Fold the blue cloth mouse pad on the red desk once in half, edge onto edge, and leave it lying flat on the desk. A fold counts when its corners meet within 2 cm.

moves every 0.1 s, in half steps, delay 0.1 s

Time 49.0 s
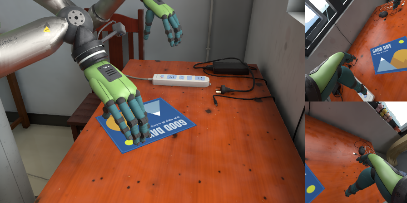C529 R485578366500600500577500436096t515488623i521606624m504606625r487607622l472604602e395544333 L505562467500600500423500564096t515512623i521394624m504394625r487393622l472396602e431561523

hold
Rm500498500
Ri498500500m500481499r500489501l500498501
Ri496500500m500456485r500458494l502476507
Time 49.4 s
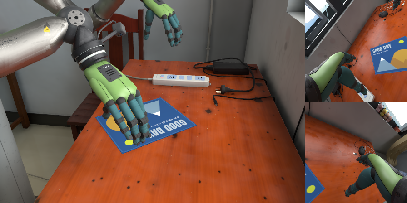C529 R485578366500600500577500436096t515488623i521606624m504605625r487606622l472604602e395544333 L505562467500600500423500564096t515512623i521394624m504394625r487393622l472396602e431561523

Ri495500500m502444462r502436467l506446496
Rm502458456r503448447l507438468
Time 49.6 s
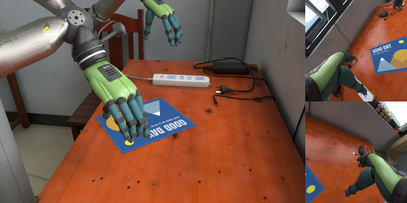C529 R485578366500600500577500436087t515488623i518605624m504574618r487579621l473590608e395544333 L505562467500600500423500564096t515512623i521394624m504394625r487393622l472396602e431561523

Ri498500500m502481468r502475456l504461454
Rl502488462
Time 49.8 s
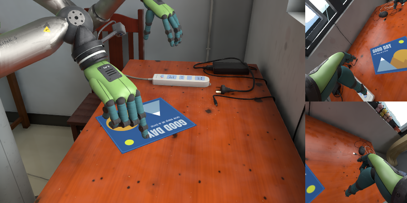C529 R485578366500600500577500436072t515488623i516604624m506545586r490540581l478542588e395544333 L505562467500600500423500564096t515512623i521394624m504394625r487393622l472396602e431561523

Rm500499493
Ri499499500m500500495r500501495l501501494
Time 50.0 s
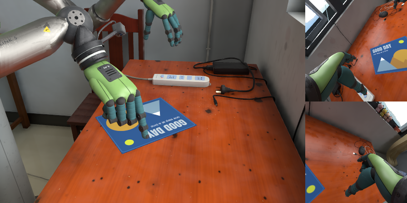C529 R485578366500600500577500436072t515488623i516605624m506543579r490539571l478539563e395544333 L505562467500600500423500564096t515512623i521394624m504394625r487393622l472396602e431561523

R496504508500492500500t500506501i499494501l500500498
R490508523499482498500t500511501i500489501
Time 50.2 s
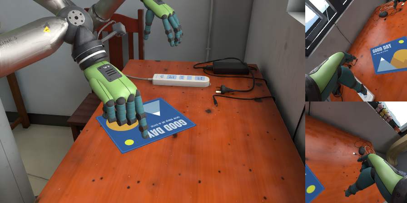C529 R485578366500600500577500436071t515488623i515604624m506544575r490540568l479539560e395544333 L505562467499600500423500564096t515512623i521394624m504394625r487393622l472396602e431561523

R486514538500472497500t500512501i500486499
R483516548500468497500t500511499i500487493
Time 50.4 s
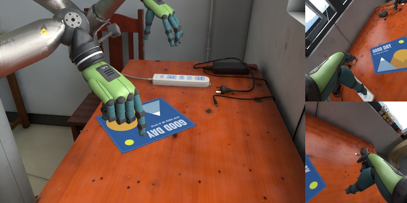C529 R483579369501600500582499443059t515496624i515596625m506544574r490540567l478539560e394544332 L505562467499600500423500564096t515512623i521394624m504394625r487393622l472396602e431561523

R481520552500466497500t500511493i500487485
R480522550500464497500t500513486i501489485
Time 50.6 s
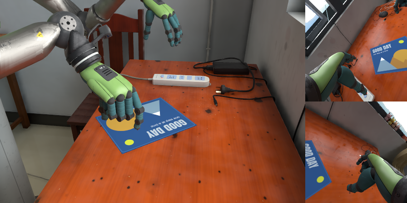C529 R481581375502600500589498454048t515503624i515586621m506544574r490540567l478539560e392545331 L505562467499600500423500564096t515512623i521394624m504394625r487393622l472396602e431561523

R480522550500464497500t500511484i500496492
R480524553500466497500t500504491i501497496
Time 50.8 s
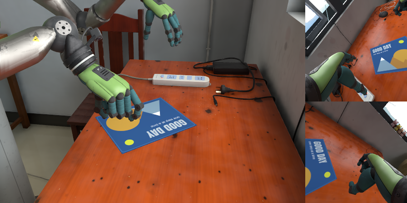C529 R479583380503600500594497466035t516512615i516579610m506544574r490540567l478539560e391547331 L505562467499600500423500564096t515512623i521394624m504394625r487393622l472396602e431561523

R481526552500466497500t500501498i500500499
R482528549502464499500t500503500i501496498m500500499r500500498l501500499e492502496
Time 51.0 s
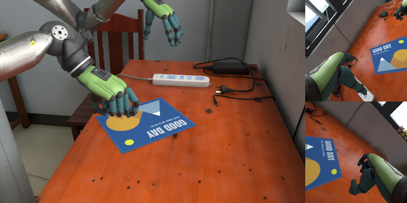C529 R477586386504600500598496478032t516514609i516578609m506544574r490540567l478539560e389548331 L505562467499600500423500564096t515512623i521394624m504394625r487393622l472396602e431561523

R482528546502466499500t500502497i500500499m501500500r500500499l501500500
R482530546500466497500t500504499i500497500m500500499r500500499l500500499
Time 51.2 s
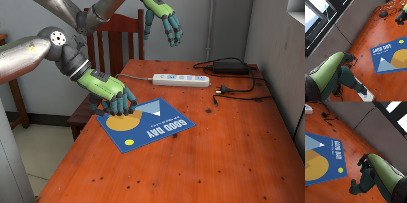C529 R475589391504600501600496492030t516516609i516577608m506544574r490540566l479539559e388548330 L505562467499600500423500564096t515512623i521394624m504394625r487393622l472396602e431561523

R482534546500464497500t500500498i500501500m500500501r500500501l500500501
R484536542500466497500
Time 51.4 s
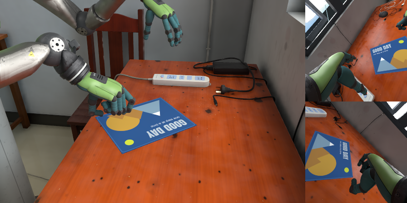C529 R473592396505600502600495504028t516517608i516576608m506544574r490540565l479539559e387549330 L505562467499600500423500564096t515512623i521394624m504394625r487393622l472396602e431561523

R483540540500466497500
R485542539500466497500
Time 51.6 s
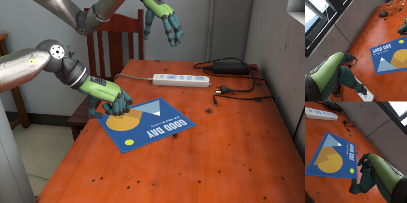C529 R471596401506600502598494517029t516517607i516577608m506544574r490540566l479539560e386550331 L505562467499600500423500564096t515512623i521394624m504394625r487393622l472396602e431561523

R488542534500464497500
R489542528500464497500
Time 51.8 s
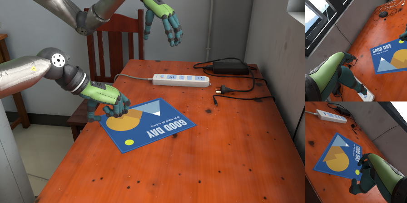C529 R469601405507600503595493530029t516516607i516577608m506544575r490540567l479539560e386551331 L505562467500600500423500564096t515512623i521394624m504394625r487393622l472396602e431561523

R490536520500470497500
R494528512502476499500
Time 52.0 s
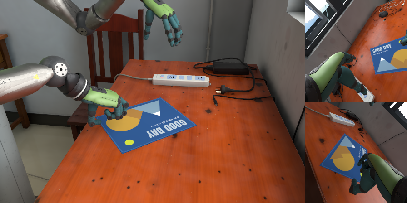C529 R469604407507600503591492540029t516516607i516577608m506544575r490540567l479539560e386551331 L505562467500600500423500564096t515512623i521394624m504394625r487393622l472396602e431561523

R498516507500484500500
R500508503500492500500
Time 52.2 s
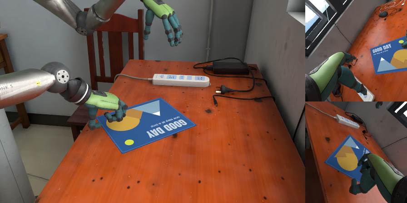C529 R468608409507600504586491549029t516516607i516577608m506544575r490540567l479539560e386551331 L505562467500600500423500564096t515512623i521394624m504394625r487393622l472396602e431561523

hold
hold
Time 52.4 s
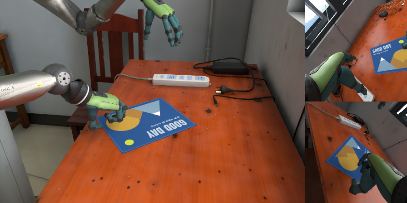C529 R468609409507600505585491551029t516516607i516577608m506544575r490540567l479539560e387551331 L505562467500600500423500564096t515512623i521394624m504394625r487393622l472396602e431561523

hold
R500512497
R502530496500502500500
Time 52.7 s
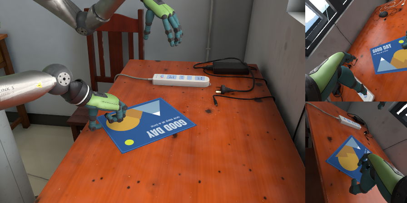C529 R468609409507600505585491551029t516516607i516577608m506544575r490540567l479539560e387551331 L505562467500600500423500564096t515512623i521394624m504394625r487393622l472396602e431561523

R502536496
R500528500
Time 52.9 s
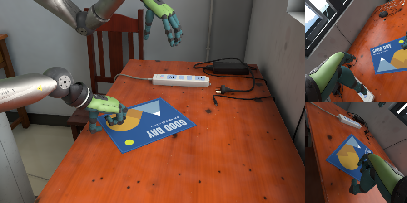C529 R468612409507600504586491551029t516516607i516577608m506544575r490540567l479539560e386552332 L505562467500600500423500564096t515512623i521394624m504394625r487393622l472396602e431561523

R500516500
R501510502
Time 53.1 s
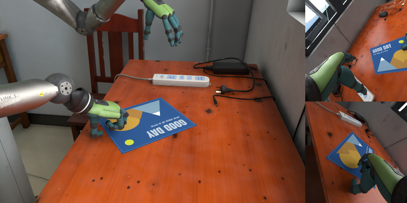C529 R468615408507600505586491550029t516516607i516577608m506544575r490540567l479539560e386553333 L505562467499600500423500564096t515512623i521394624m504394625r487393622l472396602e431561523

R504506502
R504506502
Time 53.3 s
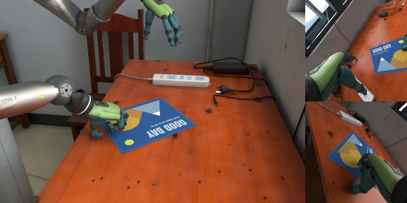C529 R468615409508600505586491550029t516516607i516577608m506544575r490540567l479539560e386553333 L505562467500600500423500564096t515512623i521394624m504394625r487393622l472396602e431561523

R507504502
R509504506t501500500
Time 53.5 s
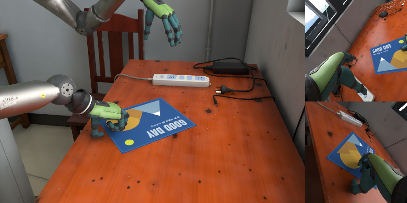C529 R469615409507600504586491550029t516516607i516577608m506544575r490540567l479539560e386553333 L505562467500600500423500564096t515512623i521394624m504394625r487393622l472396602e431561523

R513502508
R514502509
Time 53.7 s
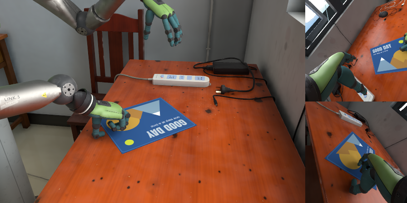C529 R470615409507600504586491550029t516516607i516577608m506544575r490540567l479539560e387553334 L505562467500600500423500564096t515512623i521394624m504394625r487393622l472396602e431561523

R514502509
R516502508t500501500
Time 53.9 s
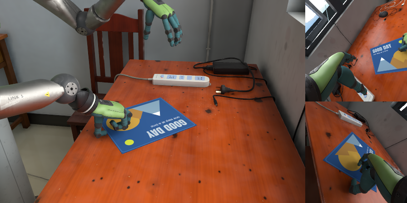C529 R471615410507600504586491551029t516516607i516577608m506544575r490540567l479539560e388553335 L505562467500600500423500564096t515512623i521394624m504394625r487393622l472396602e431561523

R512502506
hold
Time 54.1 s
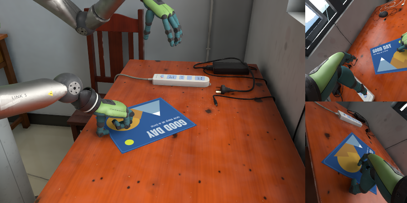C529 R473615411507600504586492551029t516516607i516577608m506544575r490540567l479539560e390554336 L505562467500600500423500564096t515512623i521394624m504394625r487393622l472396602e431561523

R501502502
hold
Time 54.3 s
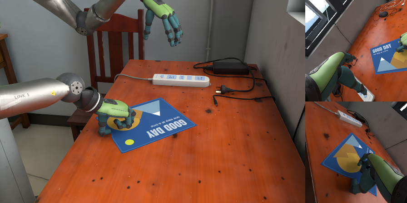C529 R473615412507600504586491551028t516517607i516577608m506544575r490540567l479539560e390554337 L505562467500600500423500564096t515512623i521394624m504394625r487393622l472396602e431561523

R500500500
R504494502500500497500
R509486506504500495500t500499500
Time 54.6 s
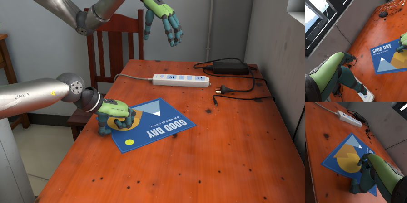C529 R473615412508600504586491551028t516517607i516577608m506544575r490540567l479539560e390554337 L505562467500600500423500564096t515512623i521394624m504394625r487393622l472396602e431561523

R516474511508498487500
R522464513512498479500
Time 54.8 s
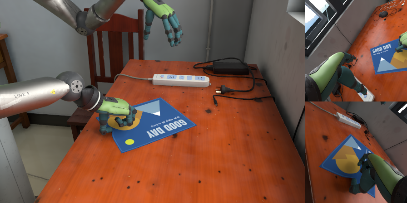C529 R475613413510599506585488551029t516517607i516577608m506544575r490540567l479539560e390554337 L505562467499600500423500564096t515512623i521394624m504394625r487393622l472396602e431561523

R532462516515502474500
R541466521517506470500
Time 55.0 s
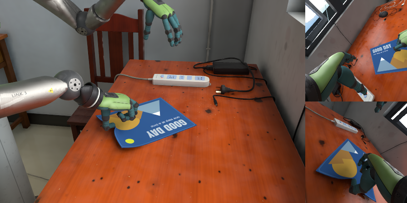C529 R478609414519598511584478550029t516516607i516577608m506544575r490540567l479539560e389554336 L505562467500600500423500564096t515512623i521394624m504394625r487393622l472396602e431561523

R549474525517508467500
R554482525517508467500
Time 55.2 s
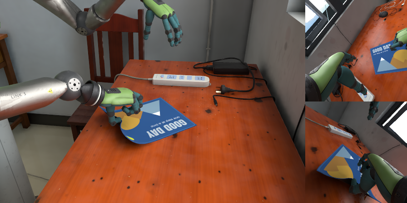C529 R483605417530594517582465546029t516516607i516577608m506544575r490540567l479539560e387557338 L505562467499600500423500564096t515512623i521394624m504394625r487393622l472396602e431561523

R555492526516508465500
R556498528518508464500
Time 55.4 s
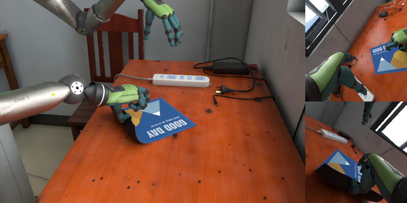C529 R489603420542588522578453541029t516516607i516577608m506544575r490540567l479539560e385563343 L505562467499600500423500564096t515512623i521394624m504394625r487393622l472396602e431561523

R556504528518508464500
R556510528515510464500
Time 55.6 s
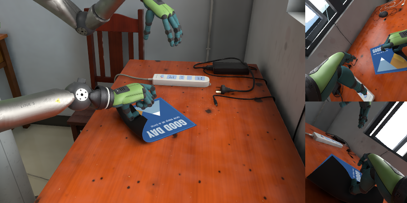C529 R496603424553580527572440535029t516516607i516577608m506544575r490540567l479539560e383569351 L505562467500600500423500564096t515512623i521394624m504394625r487393622l472396602e431561523

R553514527512510466500
R555516529513508468500
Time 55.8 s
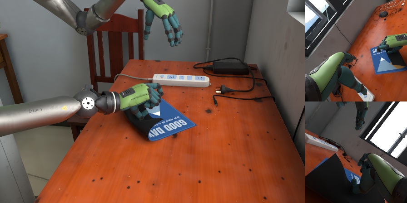C529 R502604427564571529565430530029t516516607i516577608m506544575r490540567l479539560e381576363 L505562467500600500423500564096t515512623i521394624m504394625r487393622l472396602e431561523

R560512530509508476500t500501500
R563508533504510489500
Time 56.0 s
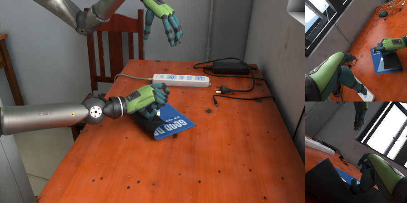C529 R508605430572562531557422524029t516516607i516577608m506544575r490540567l479539560e382579376 L505562467500600500423500564096t515512623i521394624m504394625r487393622l472396602e431561523

R561508534e559470565
R558508534e567460545
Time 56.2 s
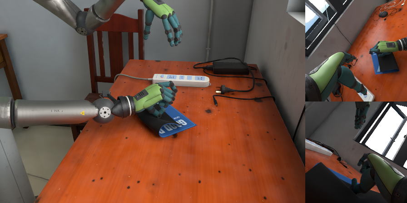C529 R515605434574560529556420522028t515518607i516577608m506544575r490540567l479539560e386577386 L505562467500600500423500564096t515512623i521394624m504394625r487393622l472396602e431561523

R547506525t501499500e559460531
R534506519e548464524
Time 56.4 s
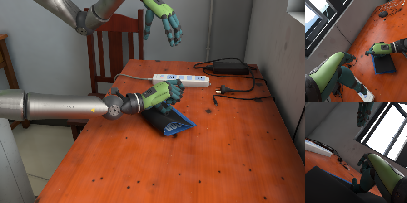C529 R520605438574561529557420522028t515518607i516577608m506544575r490540567l479539560e393573390 L505562467500600500423500564096t515512623i521394624m504394625r487393622l472396602e431561523

R523506510t502498500e532474516
Re516486508
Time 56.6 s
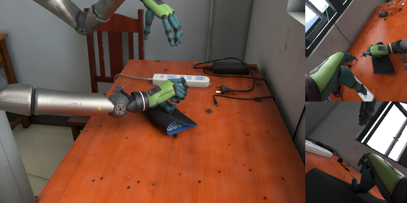C529 R523605439574561529557421522028t515518607i516577608m506544575r490540567l479539560e398570393 L505562467500600500423500564096t515512623i521394624m504394625r487393622l472396602e431561523

hold
R502506499
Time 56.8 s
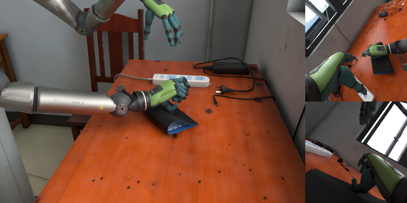C529 R524605440574561529557421522028t515517607i516577608m506544575r490540567l479539560e400568393 L505562467500600500423500564096t515512623i521394624m504394625r487393622l472396602e431561523

hold
Rt502498500 Lt507496501i500497499m500499500
Lt537474501i501491496m500491499r500496499
Lt558443487i503475486m500478495r499487495l497496497
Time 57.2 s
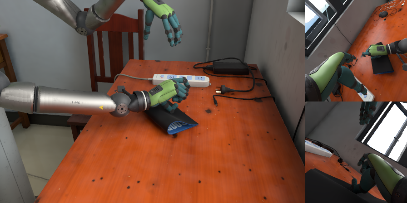C529 R524605440574561529557421522029t515517607i516577608m506544575r490540567l479539560e400568393 L505562467500600500423500564096t516511623i521394624m504394625r487393622l472396602e431561523

Rt503498500 Lt551418467i505469479m500461482r497472485l494491493
Lt512411453i505470475m500464479r496469480l490484486
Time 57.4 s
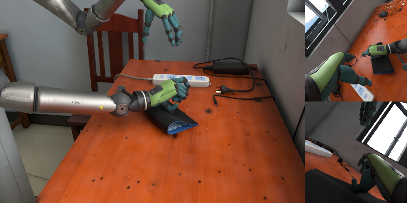C529 R524604440574561529557421522029t515517607i516577608m506544575r490540567l479539560e400568393 L505562467500600500423500564096t538500625i522390622m504389625r487391621l472396602e431561523

Lt487437463i503485485m500480487r496478484l491484485
Lt479467481i501494493m501491491r498489489l493487486
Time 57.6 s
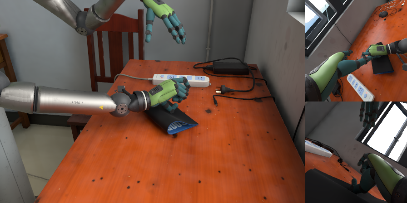C529 R524604440574561529557421522029t516516607i516577608m506544575r490540567l479539560e400568393 L505562467500600500423500564057t580432595i526363605m504356611r485367609l467389598e431561523

Lt486489495i500497496m501496496r499495495l497494493
Lt491495498
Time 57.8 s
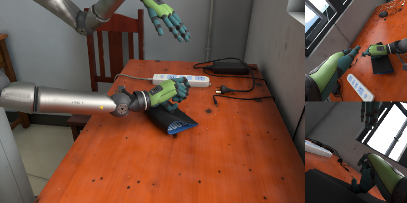C529 R524604440574561529557421522029t516516607i516577608m506544575r490540567l479539560e400568393 L505562467500600500423500564032t564402577i526360601m504350605r483358600l462380590e431561523

R502506499500502497500t503499500 Ll499498497
R499502498 Lr500500499
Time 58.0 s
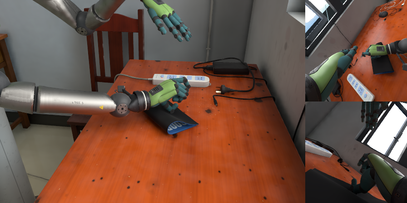C529 R524604440574561529557421522029t516516607i516577608m506544575r490540567l479539560e400568393 L505562467500600500423500564030t558398576i526360601m505347602r483355597l461379588e431561523

R499498498503502498500 Lt500499499r500499498
R500494497
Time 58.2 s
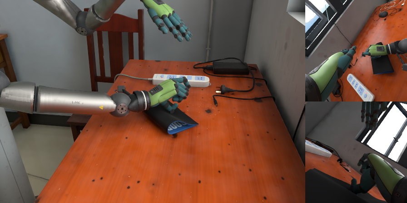C529 R524604440575561528556420522029t516517607i516577608m506544575r490540567l479539560e399569393 L505562467500600500423500564029t555397575i526360601m505346602r483355598l461379588e431561523

R500492500e500500493 Lr500499498
R500490500e502500489
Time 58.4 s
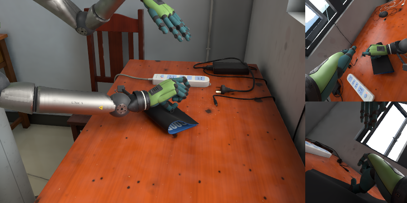C529 R524604440575560528556420521029t518516607i516577608m506544575r490540567l479539560e399569394 L505562467499600500423500564028t556396575i526360601m505346602r483356599l461379588e431561523

R502486499500500500500t500499500 Lt501500500
R502482499498500501500t498500500i500501500
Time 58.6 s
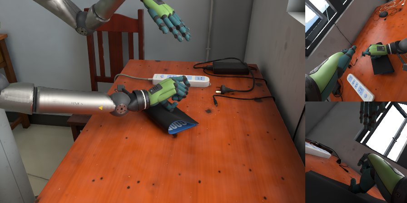C529 R524603440575560528556420521030t518516607i516577608m506544575r490540567l479539560e399569392 L505562467499600500423500564028t556396575i526360601m505346602r483357601l461379588e431561523

R503472498498500507500t497495507i499506508
R505458494496500511500t497491513i499512516
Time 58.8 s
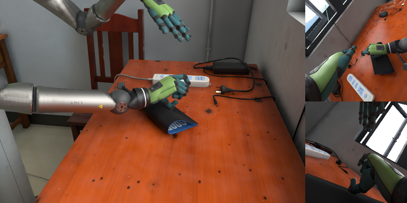C529 R524601440575560528556420521030t518515607i516577608m506544575r490540567l479539560e399569392 L505562467499600500423500564029t557397574i526360601m505346602r483358601l461379588e431561523

R507444477495500516500t498486516i499512516 Lt498499500
R507438457493500520500t499483511i500516509
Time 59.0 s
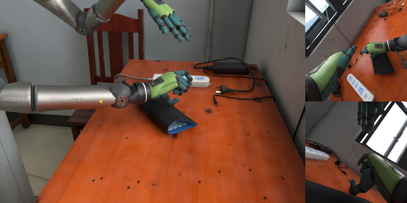C529 R525598439573562527559422522034t516513611i515581613m506544575r490540567l479539560e398570390 L505562467499600500423500564029t557397574i526360601m505346602r483358601l461379588e431561523

R509438433491500524500t500482504i500512503
R507448417491500527500t501488500i500512499 Lt501500500
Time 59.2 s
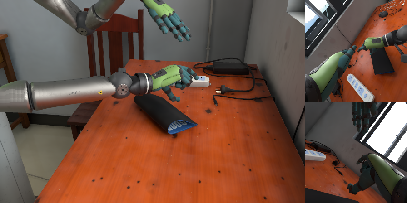C529 R526591434567569525565428524053t515501624i515594625m506544575r490540567l479539560e399569384 L505562467499600500423500564028t556396574i526360601m505346602r483358601l461379588e431561523

R504462409491500527500t500493498 L496512488496502498500
R502472403491500527500 L490532467491508492500
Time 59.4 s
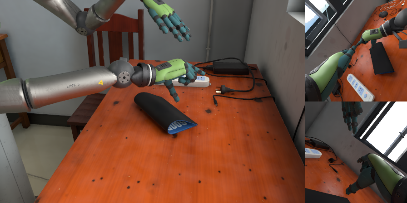C529 R526585425560577522572436527067t515491624i515602625m506544575r490540567l479539560e402565374 L505562467499600500423500564028t556396574i526360601m505346602r483358601l461379588e431561523

R502478400493498523500 L484552449486512488500t499500500
R501482402493498520500 L480566437482512486500t498499500
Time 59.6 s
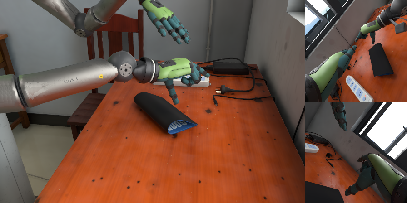C529 R527582415552583519578445529071t515489623i515605624m506544575r490540567l479539560e405559364 L504566463502600497425504566029t557397574i526360601m505346602r483358601l461379588e428564522

R498488411495500516500 L478574431482514486500
R497490427497500512500 L478580428484514485500t499500500
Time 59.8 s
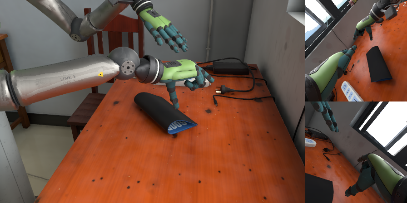C529 R527580404546587517582451531072t515488623i515605624m506544575r490540567l479539560e406553356 L503572456507599490428512569029t557397574i526360601m505346602r483358601l461379588e423569521

R499496453498500507500 L479582433481514484500
R501498482 L480584437481514484500
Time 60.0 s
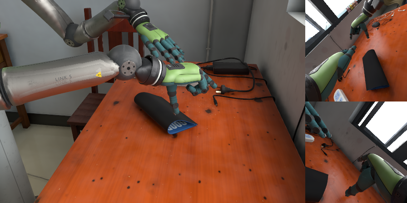C529 R526579396542590515584456531072t515488623i515605624m506544575r490540567l479539560e406549351 L501581448512598484433520571028t556396574i526360601m505346602r483358601l461379588e418573518

L483586440482514486500
L484586442482512486500
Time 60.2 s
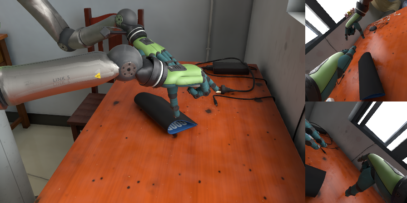C529 R526579393541590515584457531072t515488623i515605624m506544575r490540567l479539560e406548350 L499590441516596476438529573029t556397574i526360601m505346602r483358601l461379588e412577517

R500500500 L483586448482512486500t500499500
L485586454481514484500e475514487
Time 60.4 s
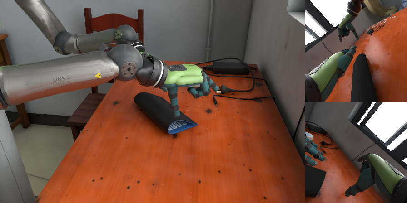C529 R526579393541590515584457531072t515488623i515605624m506544575r490540567l479539560e406548350 L498597436519594471442534574029t556397574i526360601m505346602r483358601l461379588e408579515

L491570464484512485500
L492554476487510490500
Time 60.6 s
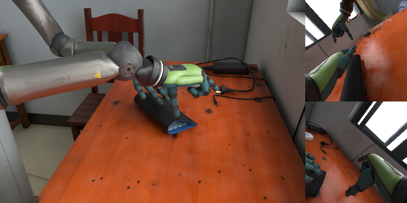C529 R526579393541590515584457531072t515488623i515605624m506544575r490540567l479539560e406548350 L496606430522591464448542574029t556396574i526360601m505346602r483358601l461379588e405581513

L496530488492506493500
L499512496
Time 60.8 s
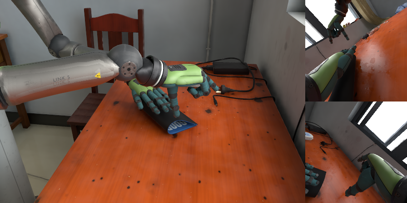C529 R526579393541590515584457531072t515488623i515605624m506544575r490540567l479539560e406548350 L495615426526586457455550574028t556396574i526360601m505346602r483358601l461379588e405581512

hold
hold
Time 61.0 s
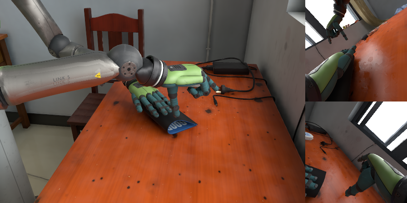C529 R526579393541590515584457531072t515488623i515605624m506544575r490540567l479539560e406548350 L495616425526585455456552573028t556396574i526360601m505346602r483358601l461379588e405581512

hold
hold
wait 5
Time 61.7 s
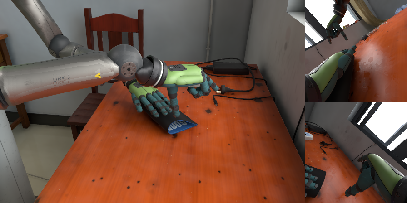C529 R526579393541590515584457531072t515488623i515605624m506544575r490540567l479539560e406548350 L495616425526586455456552573028t556396574i526360601m505346602r483358601l461379588e405581512

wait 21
L500502500
L499518498499500498500
L496534498
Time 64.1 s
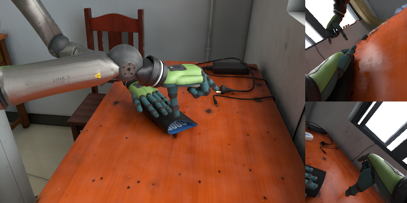C529 R526579393541590515584457531072t515488623i515605624m506544575r490540567l479539560e406548350 L495617425527585455456552573028t556396574i526360601m505346602r483358601l461379588e405581512

L499544498
L507542500
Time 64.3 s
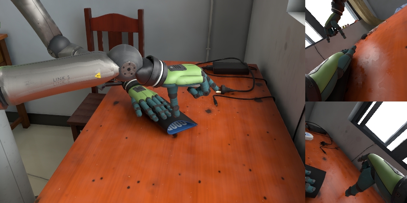C529 R526579393541590515584457531072t515488623i515605624m506544575r490540567l479539560e406548350 L495620425527585455456552573028t556396574i526360601m505346602r483358601l461379588e404581511

L509538498
L507534500
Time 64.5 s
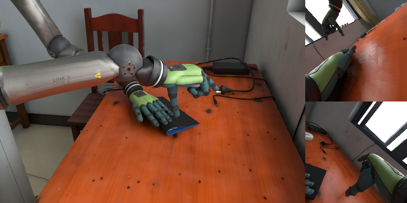C529 R526579393541590515584457531072t515488623i515605624m506544575r490540567l479539560e406548350 L496625425527585455457553573028t556396574i526360601m505346602r483358601l460379588e404582509

L503530500r499497496
L500526500
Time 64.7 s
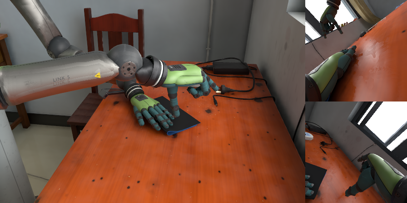C529 R526579393541590515584457531072t515488623i515605624m506544575r490540567l479539560e406548350 L496628425527585455457553573028t556396574i526360601m505346601r483358601l461379588e405582507

L497526502t499500500m499501501r499496495
L497526502m499502502
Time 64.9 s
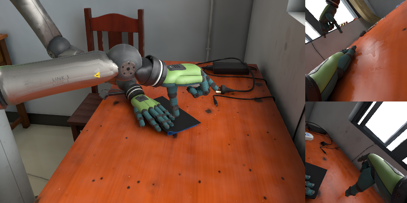C529 R526579393541590515584457531072t515488623i515605624m506544575r490540567l479539560e406548350 L497629425527585456456552573029t556396574i526360601m505345600r483358601l460379588e405582507

L497526502r499496494
Lm500504504r499496494
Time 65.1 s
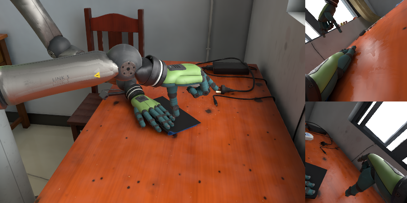C529 R526579393541590515584457531072t515488623i515605624m506544575r490540567l479539560e406548350 L497629425528586457456551574029t555396574i526360601m504344599r482356599l460379588e406581507

Lr500498497
L494524502m501504505r500499498
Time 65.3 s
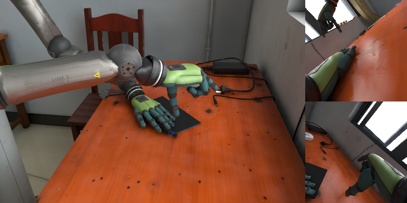C529 R526579393541590515584457531072t515488623i515605624m506544575r490540567l479539560e406548350 L497629425528586457456551574029t555396574i526360601m503345599r482355598l460379588e406581507

L494524502t501500501m501504506
Lm501505506r500498497
Lr500497496
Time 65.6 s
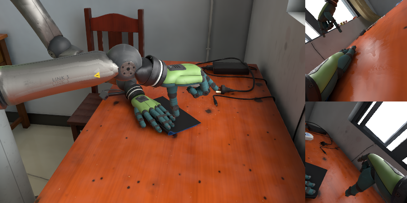C529 R526579393541590515584457531072t515488623i515605624m506544575r490540567l479539560e406548350 L497629425528586457456551574029t555396574i526359601m504345600r482357600l460379588e406581507

Lt501500500
L498502501498500501500t499500500m502505506l500498497
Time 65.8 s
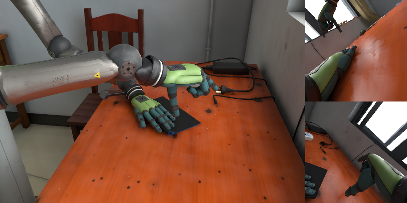C529 R526579393541590515584457531072t515488623i515605624m506544575r490540567l479539560e406548350 L497629425528586457456551574029t556396575i526359601m504345600r483357600l460379588e406581507

L491504502494504502500t499500500m502505506r500497495
L487504502488506501500t500500499
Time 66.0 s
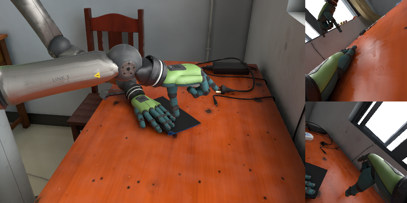C529 R526579393541590515584457531072t515488623i515605624m506544575r490540567l479539560e406548350 L497629425528587458455550574029t557397575i526359601m504346601r483357600l460379587e406581508

L487498502491504502500t501500500m501505505r500498497
L495492504496502501500t500499500i501497496m500503503
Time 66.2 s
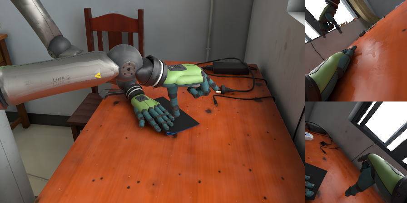C529 R526579393541590515584457531072t515488623i515605624m506544575r490540567l479539560e406548350 L496628424526585455457552573028t557397575i526359601m505348604r483356599l461379588e405581507

L498486501t497499500m500501501
L497482500t500500499m499499499
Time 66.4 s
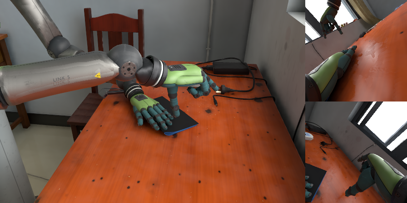C529 R526579393541590515584457531072t515488623i515605624m506544575r490540567l479539560e406548350 L496627425526585454457553573027t557397574i526359601m506350606r483357600l461379588e405582508

L497480500t499500500m499498497r499498497
L500478500m499497496
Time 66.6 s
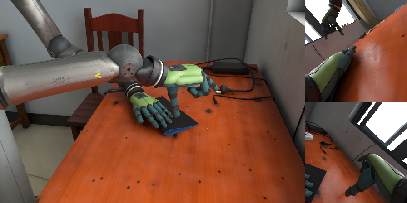C529 R526579393541590515584457531072t515488623i515605624m506544575r490540567l479539560e406548350 L495626425526585453457553573026t555396574i527359601m505350606r483357600l461379588e405581509

L500472500
L500460503m500498498
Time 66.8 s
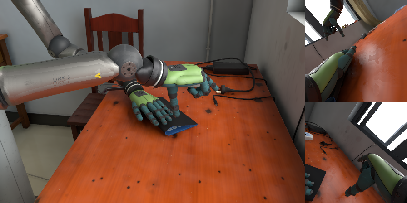C529 R526579393541590515584457531072t515488623i515605624m506544575r490540567l479539560e406548350 L495623425526584453457554573027t555396574i527359601m505349604r482358601l461379588e405581510

L496438508504500502500
L490422517508500504500
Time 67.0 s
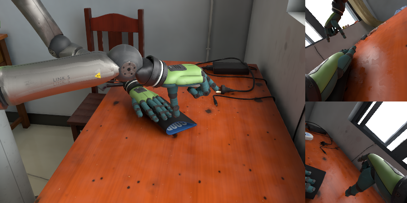C529 R526579393541590515584457531072t515488623i515605624m506544575r490540567l479539560e406548350 L495619425526584453457554573028t555396574i527359601m504347602r482358601l461379588e405581512

L481416532510500507500r500497496
L474420542514500509500
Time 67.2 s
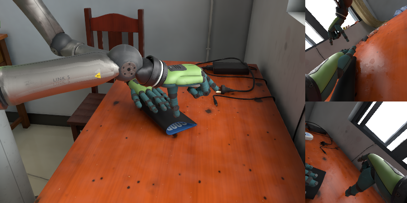C529 R526579393541590515584457531072t515488623i515605624m506544575r490540567l479539560e406548350 L494611427525586456456551574028t555396574i527359600m504347602r482358601l461379588e406580516

L474436545514500509500
L479454541510500507500
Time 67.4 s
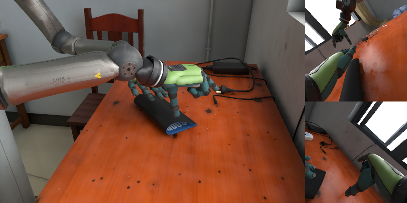C529 R526579393541590515584457531072t515488623i515605624m506544575r490540567l479539560e406548350 L491602431522589460455546577028t555396574i527359600m504347602r483358601l461379588e406579521

L485480524l499498497
L495494506501502502500
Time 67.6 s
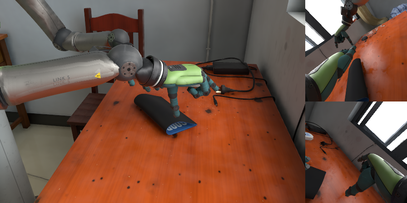C529 R526579393541590515584457531072t515488623i515605624m506544575r490540567l479539560e406548350 L489597436520591464453541578028t555396574i527359600m504347602r483358601l461379588e405577525

hold
hold
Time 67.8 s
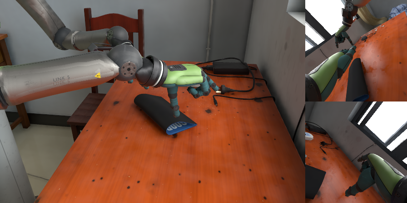C529 R526579393541590515584457531072t515488623i515605624m506544575r490540567l479539560e406548350 L488596437519592464454540579028t555396574i527359600m504347602r483358601l461379588e405577526

hold
hold
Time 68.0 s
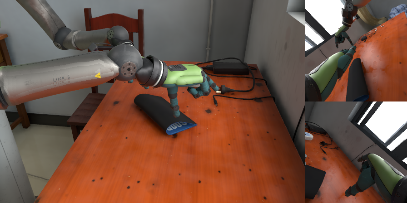C529 R526579393541590515584457531072t515488623i515605624m506544575r490540567l479539560e406548350 L488596437519592464454540579028t555396574i527359600m504347602r483358601l460379588e406577526

hold
hold
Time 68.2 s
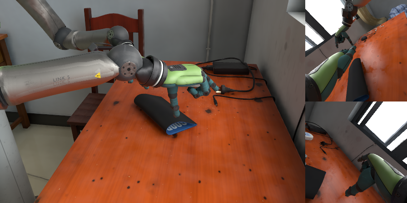C529 R526579393541590515584457531072t515488623i515605624m506544575r490540567l479539560e406548350 L488596437519592464454540579028t555396574i527359600m504347602r483358601l460379588e406577526

hold
hold
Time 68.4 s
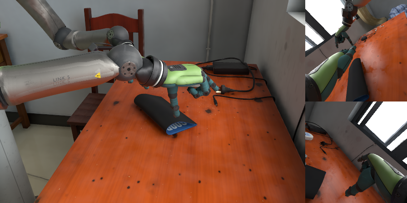C529 R526579393541590515584457531072t515488623i515605624m506544575r490540567l479539560e406548350 L488596437519592464454540579028t555396574i527359600m504347602r483358601l460379588e406577526

hold
hold
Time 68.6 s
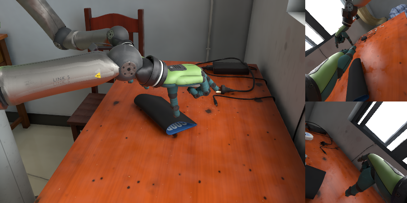C529 R526579393541590515584457531072t515488623i515605624m506544575r490540567l479539560e406548350 L488596437519592464454540579028t555396574i527359600m504347602r483358601l460379588e406577526

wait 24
Ll500498497
done
